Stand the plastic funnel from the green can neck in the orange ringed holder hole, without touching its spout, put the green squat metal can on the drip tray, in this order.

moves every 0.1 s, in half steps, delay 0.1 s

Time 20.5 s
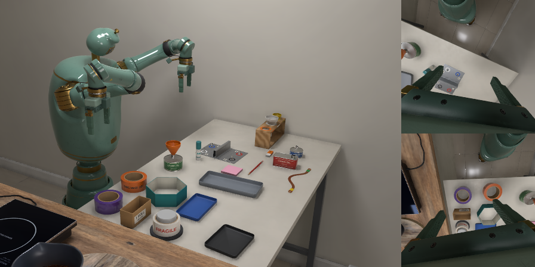C523 R405664637499600500529500596110e430635699 L480669795500600500529500596110e456630861

hold
R498500500
L500500498500504500500
L501504494500510498500
L503508490500518498500
L504510487499524496500e505504493
L506512483499532494500e505498489
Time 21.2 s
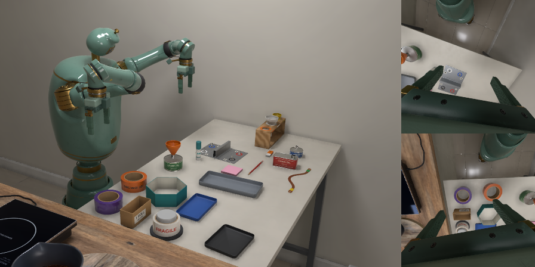C523 R405664637499600500529500596110e430635699 L481670793501600499540500592110e457632860

L505516479501540494500e507502489
L507520475501546494500e510506485
L508522469501552492500e512506480
L510524466501558490500e512510482
L509526462501564490500e513514480
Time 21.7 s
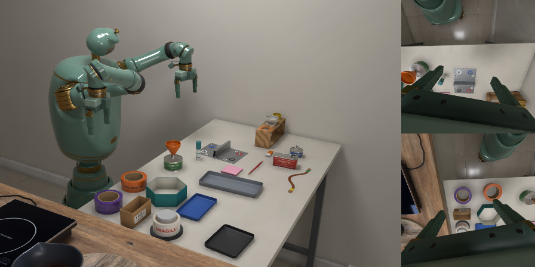C523 R405664636499600500529500596110e430636699 L483676785507600498575496566110e459633856

L509530459502570488500e515512474
L508530455502576486500e515514474
L506530451504580485500e516518472
L505532447504584483500e517520474
L503532443506588481500e514522472
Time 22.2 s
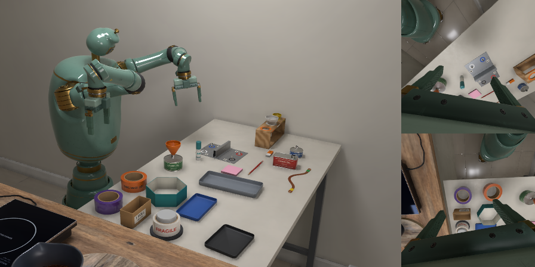C523 R405664637499600500529500596110e430635699 L485684773516598493599484504110e463637849

L500532441505592479500e514522470
L498530438505594477500e513524474
L496530436507594477500e512524472
L491528435507594475500e510520472
L487528435507594473500e510524470
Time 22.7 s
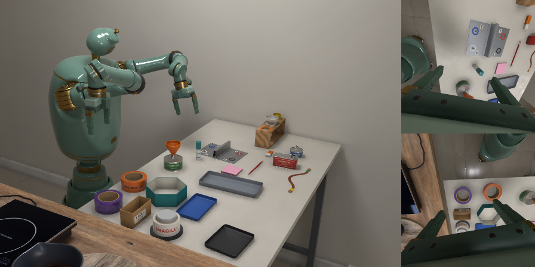C523 R405664637499600500529500596110e430636699 L485692757525595481564469430110e467642840

L485524433506594469500e510530470
L481520434506592467500e508528473
L477518436506588467500e507526473
L476516439506584467500e505524475
L472514441506580467500e505526475
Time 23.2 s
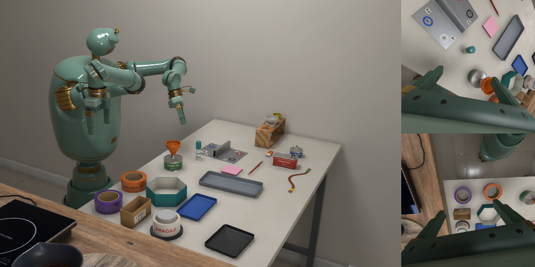C523 R405664636499600500529500596110e430635699 L480698740529589464484468407110e469649833

L472512443504574467500e505528473
L471510449504568467500e503524479
L472506453502562467500e502520482
L472504457500556470500
L473504463500550472500
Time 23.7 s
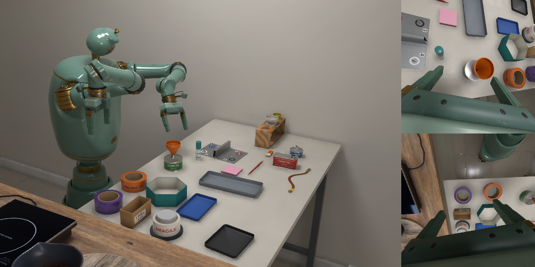C523 R405664637499600500529500596110e430635699 L473700727528582449427484434110e469655827

L476502469501542476500
L478500475499536480500
L483500480500528484500
L488500485500520488500
L491500491499512492500
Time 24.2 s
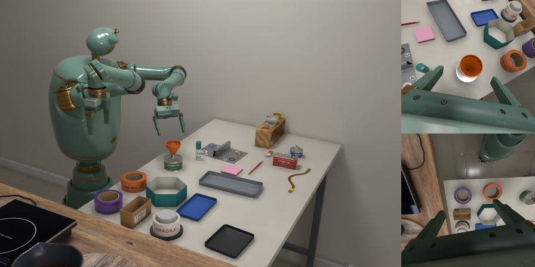C523 R405664637499600500529500596110e430635699 L468701721525577442409499458110e469658824

hold
L498498500
L500498500500500500500
hold
L498500500500500500488
L503512492
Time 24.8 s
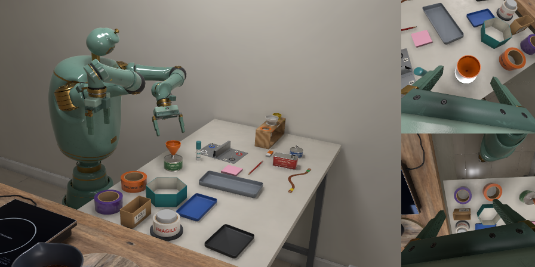C523 R405664636499600500529500596110e430635699 L467701720525577441408500461110e469658824

L509530477
L513544464
L515548460
L513544464
L510534472
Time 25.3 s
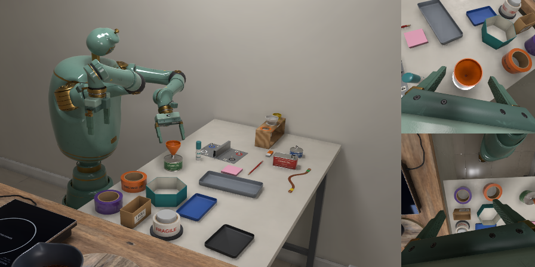C523 R405664636499600500529500596110e430635699 L470710713525577441408500461098e468665816

L506518483
L501506494
L500500500
hold
L500498500500500500466
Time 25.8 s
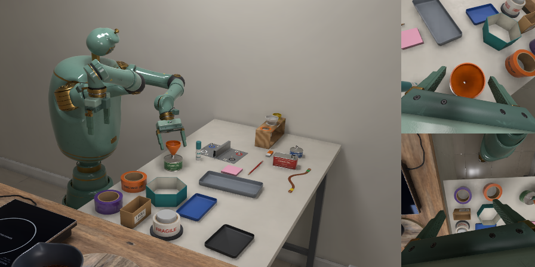C523 R405664637499600500529500596110e430635699 L471714710525577441408500461098e468667814

L500498500
hold
hold
hold
L498486500500500500495
L498466500
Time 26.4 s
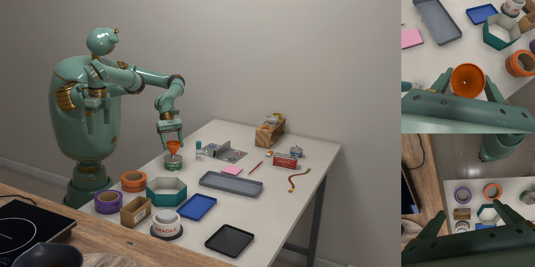C523 R405664636499600500529500596110e430635699 L471714710525577441408500461068e468666814

L500444500
L500434502
L500430502
L500428502
L508432517502494500500
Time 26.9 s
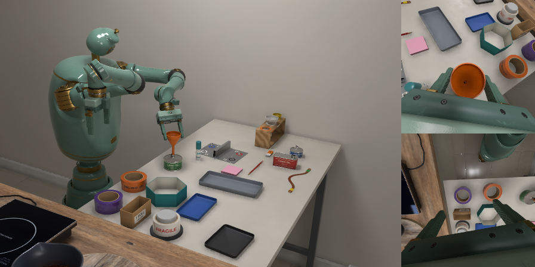C523 R405664636499600500529500596110e430635699 L471699710525577441408500461068e469656815

L520438542500482500500
L533448566500472500500
L541464583500464500500
L547478593502460500500
L547488597502460500500
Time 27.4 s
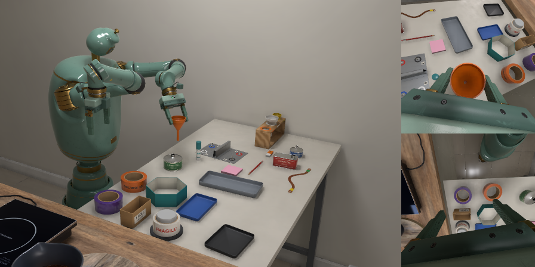C523 R405664637499600501529500596110e430635699 L479686724537576447419500442068e469646827

L545492597500460500500
L545496599500458500500
L545498599502458500500
L545500599502458502500
L545500599500458500500
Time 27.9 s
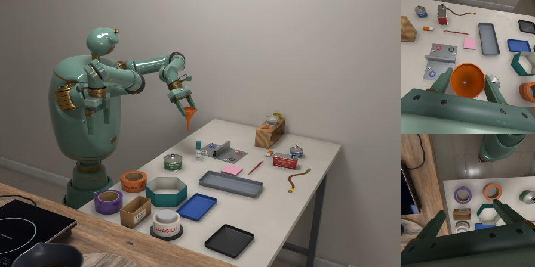C523 R405664637499600501529500596110e430635699 L491684749553577464444500417068e466642843

L545502599500458500500
L545502599502460500500
L545500599502458502500
L543500599502458500500
L543500599500458500500
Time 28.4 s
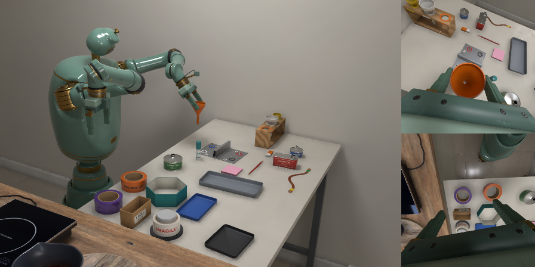C523 R405664637499600501529500596110e430635699 L503684774562577485478500403068e462641856

L541502599500458500500
L542502601502458500500
L542500601502460500500
L541500599502460500500
L541500597500458500500e487496524
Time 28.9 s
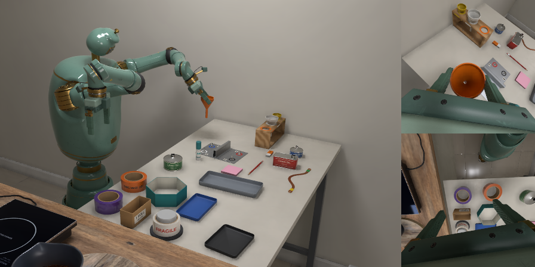C523 R405664636499600501529500596110e430635699 L515684800563577509514500401068e457642866

L539500596500460500500e490498517
L531498583502466500500e488496514
L525500565502474500500e495502509
R500498500 L515498538502484498500
L506498515500492500500
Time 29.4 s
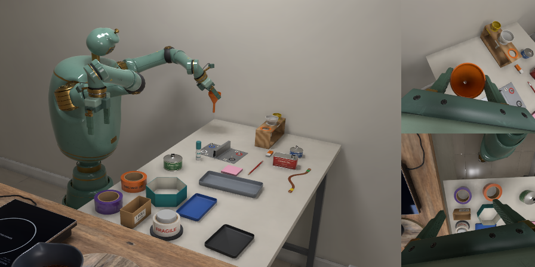C523 R405664637499600500529500596110e430635699 L524684821558577527542500409068e455641869

hold
L498498500500500500500
hold
hold
B501499500
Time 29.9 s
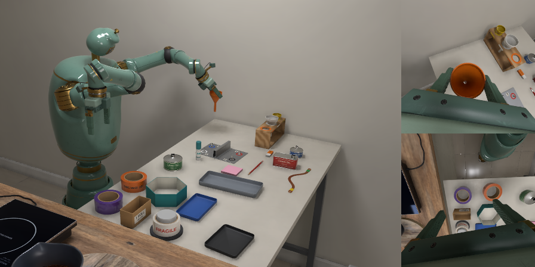C523 R405664637499600500529500596110e430635699 L524684822557577528544500410068e455641869

B503498500
B506495500
B508492500
B511490500
B514488500
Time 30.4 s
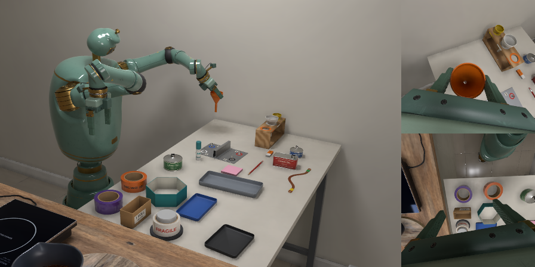C523 R407664634499600500529500596110e433635695 L526684819557577528544500410068e457641865

B517485500
B519483500
B521482500
B523480500
B524479500
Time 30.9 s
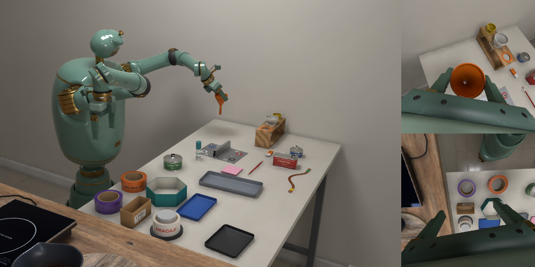C523 R414664623499600500529500596110e440635684 L532684808557577528544500410068e464641854

B525478500
B526477500
B527476500
B527476500
B527477500
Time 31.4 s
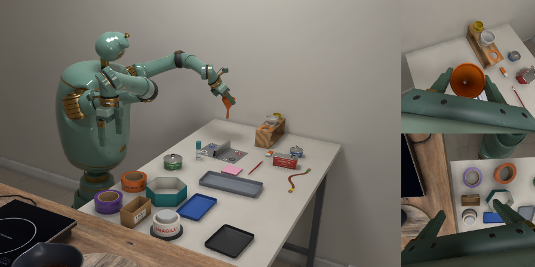C523 R423664608499600500529500596110e449635668 L542684793557577528544500410068e474641839

B526477500
B525478500
B524479500
B523480500
B521482500
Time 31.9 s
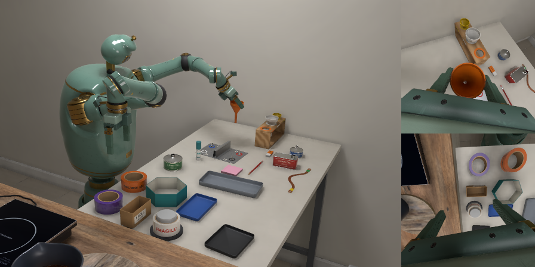C523 R432664593499600501529500596110e458635654 L551684778557577528544500410068e483641824

B519484500
B516486500
B514488500
B511490500
B508493500
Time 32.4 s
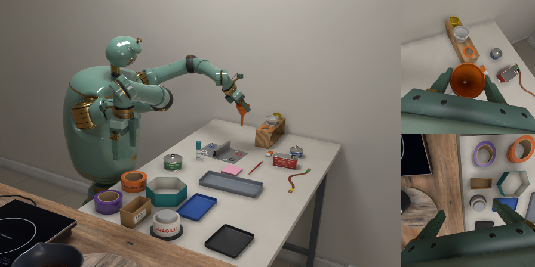C523 R439664583499600501529500596110e464635645 L557684768557577528544500410068e488641815

B505496500
hold
hold
hold
hold
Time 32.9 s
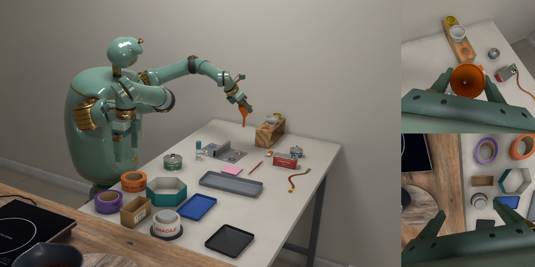C523 R440664581499600500529500596110e465635643 L558684766557577528544500410068e489641814

hold
L522498515500496500500
L547498532500490500500
L571500549500486498500
L587500559500482498500
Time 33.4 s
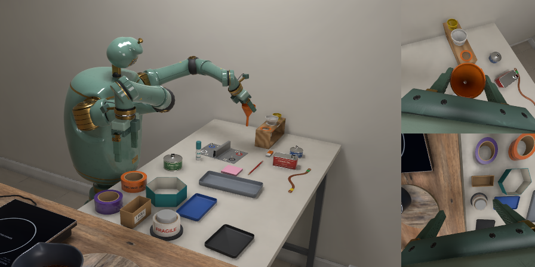C523 R440664581499600500529500596110e465635643 L567684772555577532549500413068e491643812

L593502564500482498500
L589506561502482498500
L571516551501486496500
L551528536501490496500
L527542519
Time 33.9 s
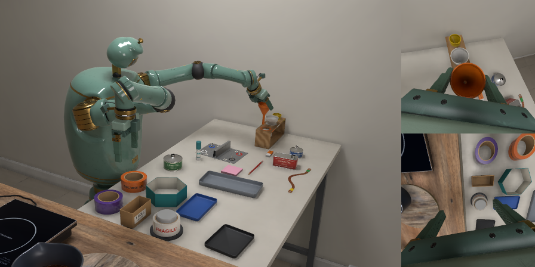C523 R440664581499600500529500596110e465635644 L587688785550577539561500421068e497647802

L509552507
L502560502
L500564502e504520497
L498564500
L498558500
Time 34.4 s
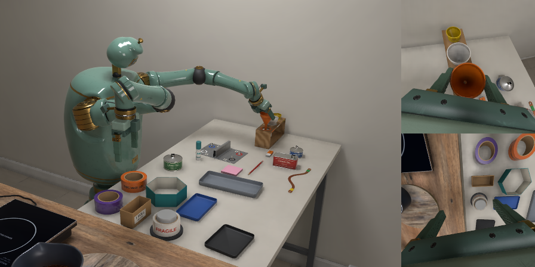C523 R440664581499600500529500596110e465635643 L589704787551576540562500421068e498653801

L498548500
L500532500
L498516498
hold
hold
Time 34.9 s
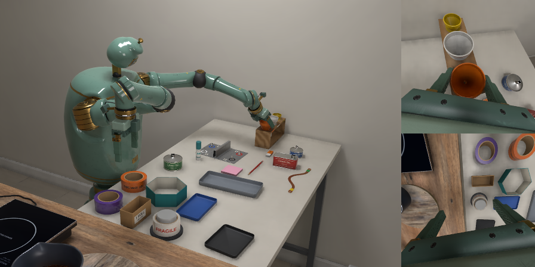C523 R440664581499600500529500596110e465635643 L589712786551576540561500421068e498656801

hold
L498498502500500502523
hold
hold
hold
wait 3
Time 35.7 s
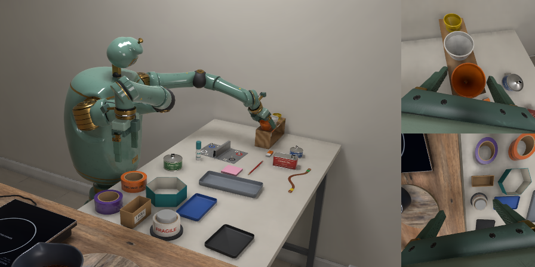C523 R440664581499600500529500596110e465635643 L588712787550577540561501421091e498656800

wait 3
L491480491498498498500
L482462484
L473440479500500498500
L471426478
L471418478
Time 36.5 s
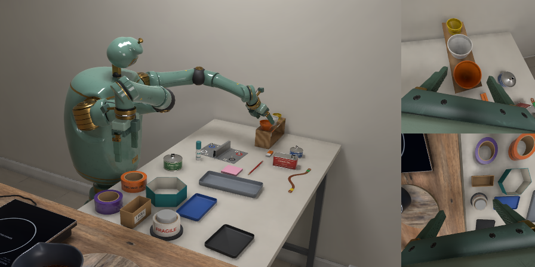C523 R440664581499600500529500596110e465635643 L584701783552576539562499421091e497651804

L475420481
L482432486e494462501
L487450492e497468496
L493472495e499484496
hold
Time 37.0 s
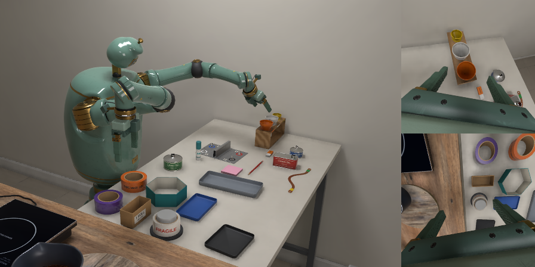C523 R440664581499600500529500596110e465635644 L580686779552576539562499421091e495644804

hold
hold
hold
hold
R496496497498502502500
R493494493495504505500
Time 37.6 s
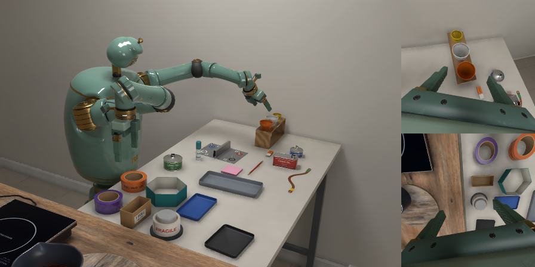C523 R440664581499600500530500595110e465635643 L580686779551576540562500421091e495644804

R490492489493506505500
R488490487491506507500
R486488484487508510500
R483484482483510512500e505528489
R481478480482512515500e506538487
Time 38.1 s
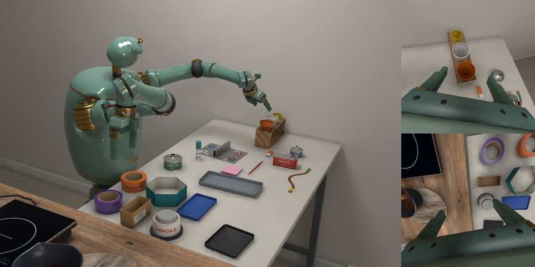C523 R437661577491599491536512593110e466640642 L580686779551576540562499421091e495644804

R481474478478512517500
R483472478476514519500
R483466480472514520500e505544489
R485460482471514522500e502548484
R490456483467514525500e502556488
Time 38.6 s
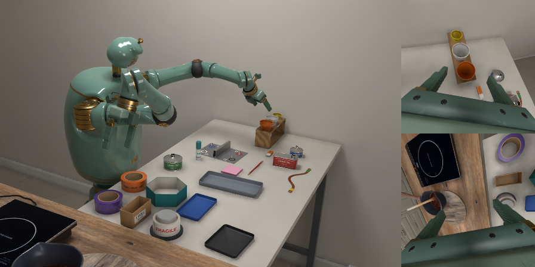C523 R433653572472591471542539582110e467650638 L580686779551576540562500421091e495644804

R494452487463512529500e500558488
R503448492460512530500e498564488 L498500500
R514444496458510532500e494566485
R523444503456506534500e490572485
R536446511452504537500e486576488
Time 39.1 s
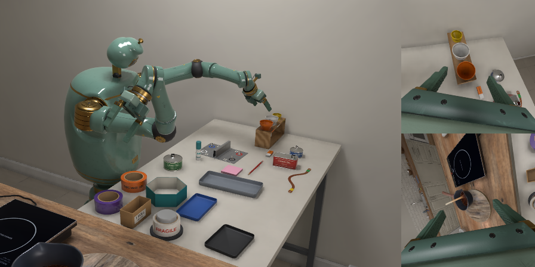C523 R435639570446565446532575558110e466666635 L579686779551576540562499421091e495644804

R551450519448500537500e480580488
R566456530449496539500e476582489
R572462539447494543500e470582484
R559462549448496549500e460580469
R525452555453506555500e448566440
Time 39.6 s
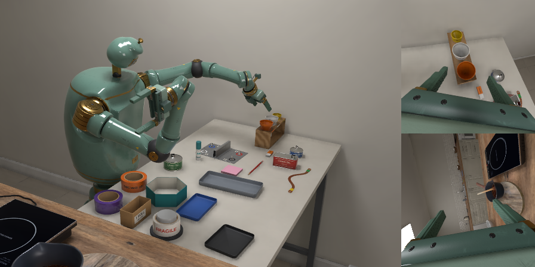C523 R451628579433510426497599516110e459687631 L580686779551576540562500421091e495644804

R486444558459520558500e438546413
R462444564465530557500e428528399
R461454572467538557500e419516394
R472468580469542557500e410506397
R483486583471544556500e402496402
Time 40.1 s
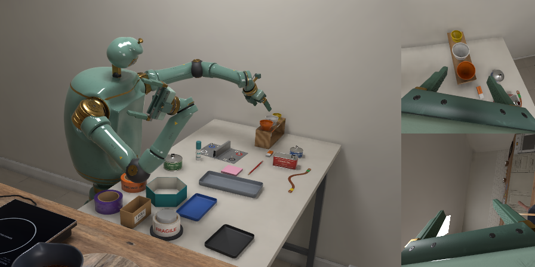C523 R446616597428453450449586494110e440694607 L580686779551576540562500421091e495644804

R491504582471546554500e395486409
R499524581471548556500e390480416
R524538575476540566500e398474429
R576538569491516582500e438480460
R641536578507486598500e502494498
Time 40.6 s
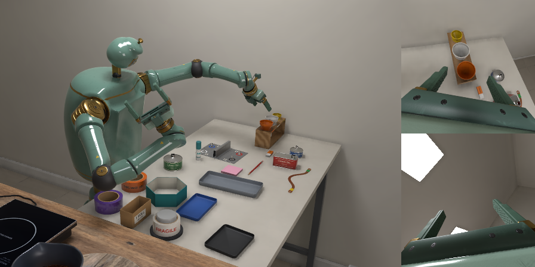C523 R453622616459411482409541502110e416690589 L579686779551576540562500421091e495644804

R691542616510462610500e552508529
R700566671497448615500e574510545
R677596725477440616500e577504548
R643624741467434613500e573492545
R608622691473442600500e557478531
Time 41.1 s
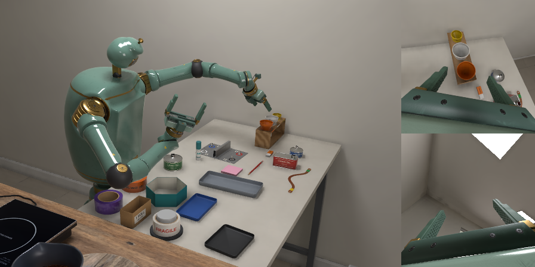C523 R498643660559420493424446464110e434692600 L580686779551576540562500421091e495644804

R583604612487458584500e536468511
R569586551500474575500e522466499
R556580529507480570500e518466496
R542578527509482567500e516466496
R528580529507484566500e514468496
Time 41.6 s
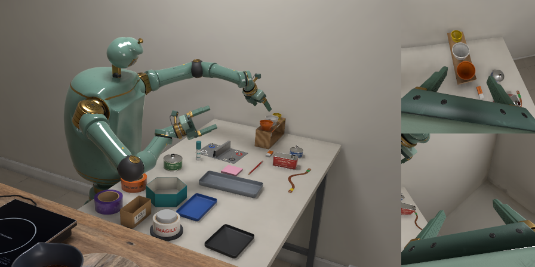C523 R516668677595473514484415450110e440685601 L580686779551576540562500421091e495644804

R512580531507484566500e514470498
R498578533508484563500e512470498
R484574532508484559500e512470498
R472570534508484557500
R462566533508484557500
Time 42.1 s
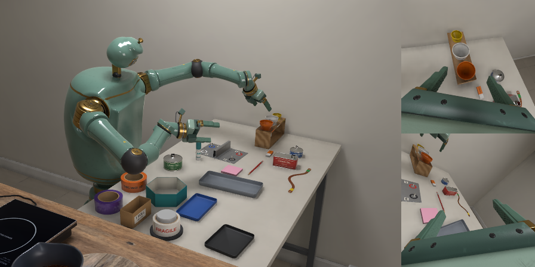C523 R515688686593524528536424446110e443678601 L580686779551576540562500421091e495644804

R456558534509484555500
R448552531507486554500
R441546530507486552500
R437538528507486550500e506478501
R435530527508488547500
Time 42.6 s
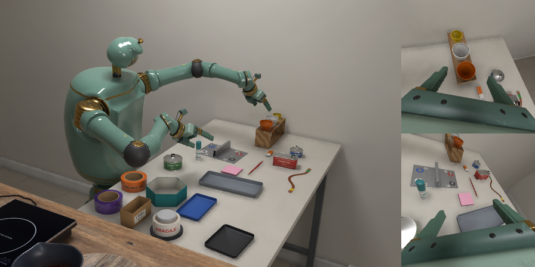C523 R501701694568560542572454448110e445672601 L580686779551576540562500421091e495644804

R435524525508488543500
R434518523506490542500
R436512521505490540500
R438506520505490536500
R442502518504492532500
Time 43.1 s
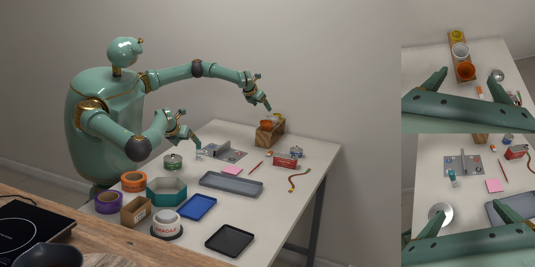C523 R485706700539577551587486453110e447666601 L580686779551576540562500421091e495644804

R446498515504492530500
R451494513501490526500e504490503
R457490512498490518500e509490509
R461488511496488513500e511486511
R467486510491486507500e516484516
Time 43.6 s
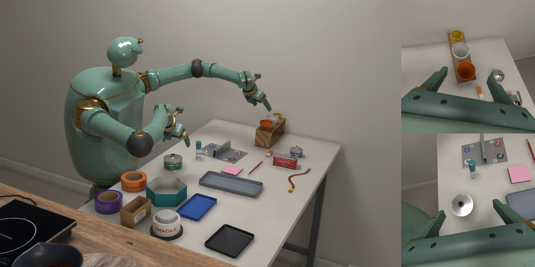C523 R473704703519582553592504461110e449663603 L580686779551576540562500421091e495644804

R475484507490486501500e514484516
R482486504490488497500e515486518
R488490504491490495500
R492494503494492497500
hold
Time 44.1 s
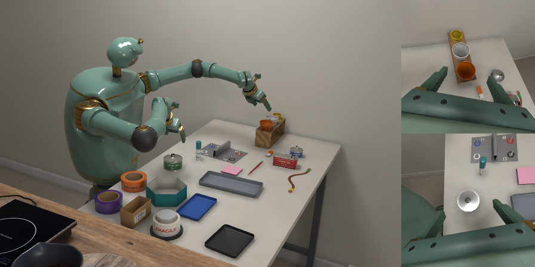C523 R468701704515586548595501470110e452659606 L580686779551576540562500421091e495644804

R496498501
hold
hold
R500504502
R501522506500500498500
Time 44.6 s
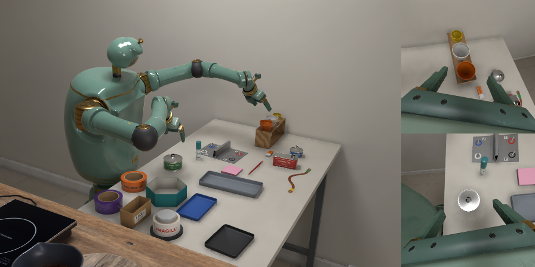C523 R468701704514586548596500471110e452659606 L580686779551576540562500421091e495644804

R502546514
R503572522
R506588527
R506592527
R503588526
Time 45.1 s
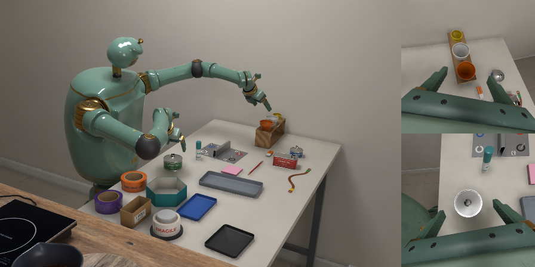C523 R469720710515587548596500471110e454673612 L580686779551576540562500421091e495644804

R503578522500498498500
R503564520e493554521
R502548514e492542517
R501532510
R501516504
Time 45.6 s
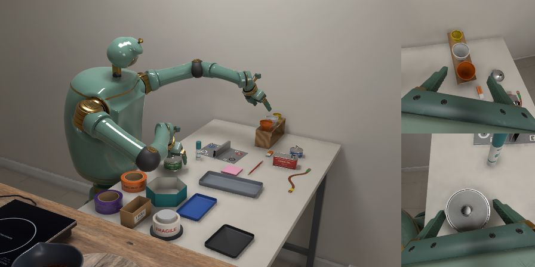C523 R470735715515587548596499472110e453685617 L580686779551576540562500421091e495644804

R500506502
hold
hold
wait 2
R498498500500500500460
R498498500500500500460
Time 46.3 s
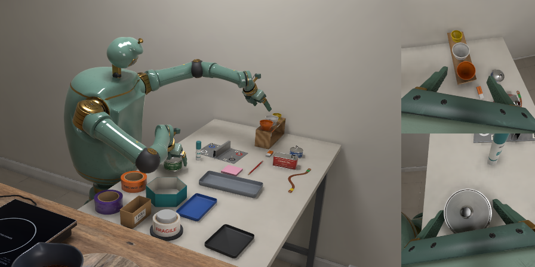C523 R470736715515586548596499472106e453686617 L580686779551576540562500421091e495644804

R498498500500500500460
R500500500500500500490
R500486498500500500490
R498464498500502502490
R503440490500506502500
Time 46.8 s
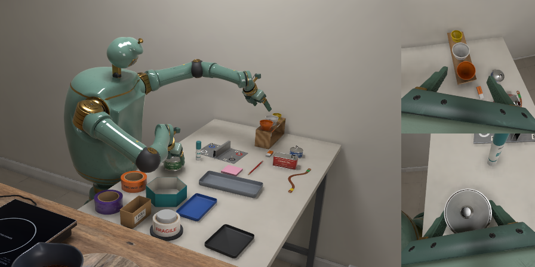C523 R470733715515586548596500471087e454684616 L580686779551576540562500421091e495644804

R511426474500510500500
R523428448500518500500
R534442421500528500500
R542458404500534502500
R545472395500536500500
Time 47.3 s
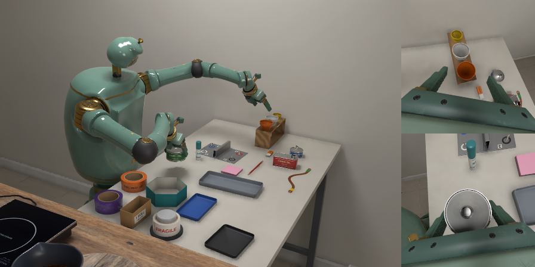C523 R477717699523586545588500453087e449671604 L580686779551576540562499421091e495644804

R546482393498536500500
R546492391498538500500
R548496391500538500500
R548498391500538500500
R546498391500538500500
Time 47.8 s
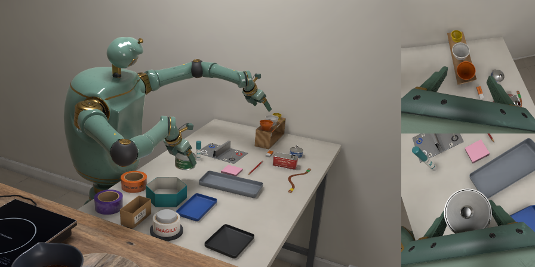C523 R489715671536587535568501427087e433667590 L580686779551576540562500421091e495644804

R546498389498538500500
R546500389498538498500
R546498389500538498500
R544498389500538500500
R544498389500538500500
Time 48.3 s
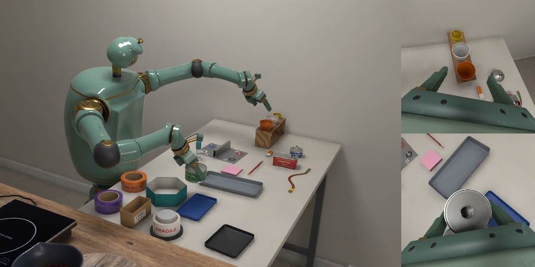C523 R501715642545587521540501408087e421665584 L580686779551576540562499421091e495644804

R544498389498538498500
R544500391498538498500
R544498389500538500500
R544498389500538500500
R542498390498538500500
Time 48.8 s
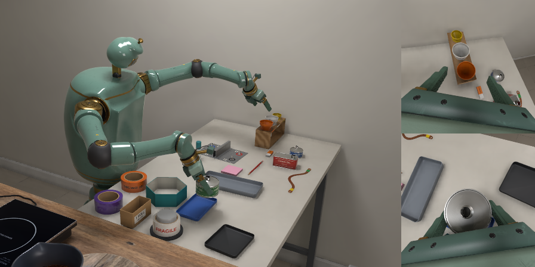C523 R512715614549587504507501400087e419665582 L580686779551576540562500421091e495644804

R542498392498538498500
R542498392500538498500
R540498394500538498500
R536498406498532500500
R527496430498524500500
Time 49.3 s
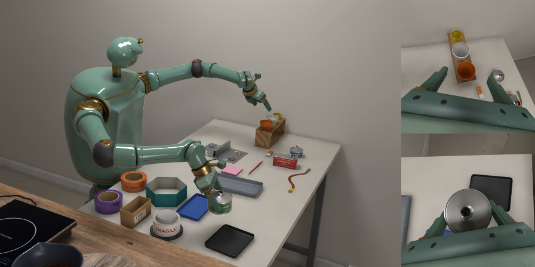C523 R522715586548587488475501403087e424665585 L580686779551576540562500421091e495644804

R519496457498516498500
R510496481
hold
R500498502500500500500
hold
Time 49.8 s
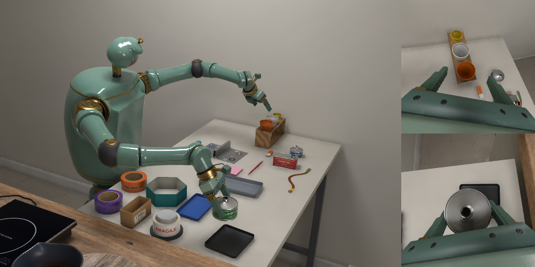C523 R525715580547587484468500405087e427665586 L580686779551576540562500421091e495644804

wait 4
R498498502
hold
hold
hold
R505502479500508500500
R513508460500514500500
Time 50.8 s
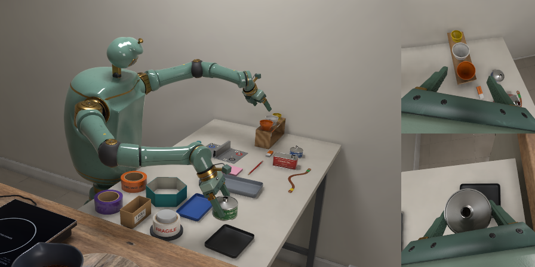C523 R525715580547587484467500405087e427665586 L580686779551576540562500421091e495644804

R518526451500518498500
R518546455498518498500
R512562468498512498500e522520517
R506568483500506500500
R501558492
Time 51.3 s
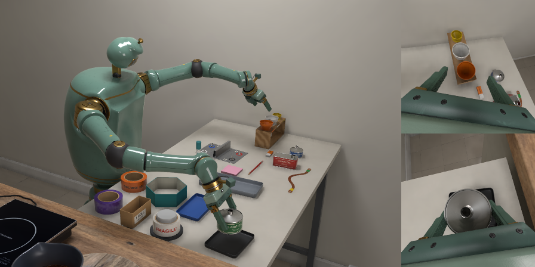C523 R529725570545587478455500411087e433669591 L580686779551576540562500421091e495644804

R498550498
R498534500
R498524502
R498512500
hold
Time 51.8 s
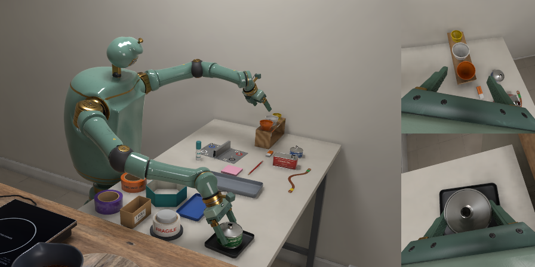C523 R529735569545587477455500411087e434673592 L580686779551576540562500421091e495644804

hold
hold
R498504500500500500519
hold
hold
R500498500
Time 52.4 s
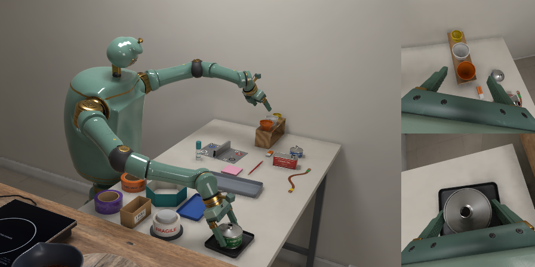C523 R529736569544587477455499411106e434674592 L580686779551576540562500421091e495644804

R494486503
R489470506
R481448509
R475430511502500500500
R474418514
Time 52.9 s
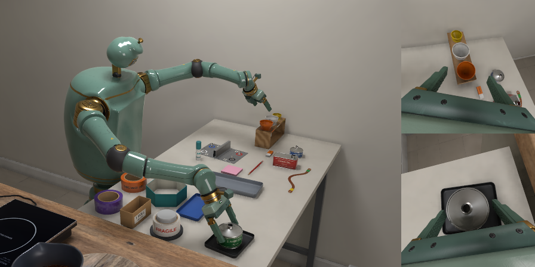C523 R526729571545586477455500411106e429669588 L580686779551576540562500421091e495644804

R476416513
R479426511
R485442508
R490462503
R496482503
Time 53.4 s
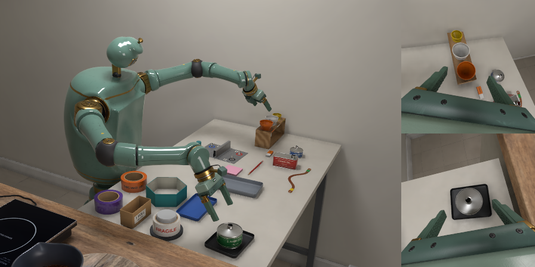C523 R521711573545586478455500411106e424663585 L580686779551576540562500421091e495644804

hold
hold
hold
hold
hold
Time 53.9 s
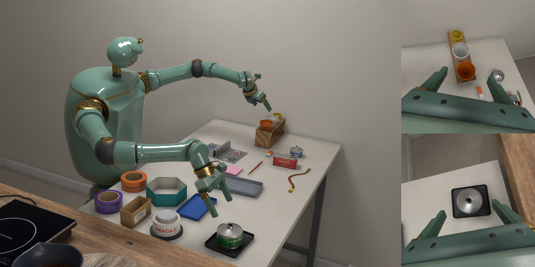C523 R521710573545587478455500411106e424663585 L580686779551576540562500421091e495644804

hold
hold
R498498500
hold
hold
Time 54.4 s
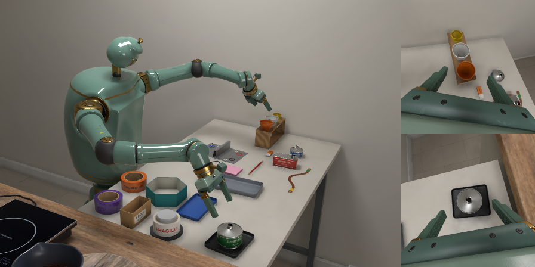C523 R521710573545587478455500411106e424663585 L580686779551576540562500421091e495644804

done
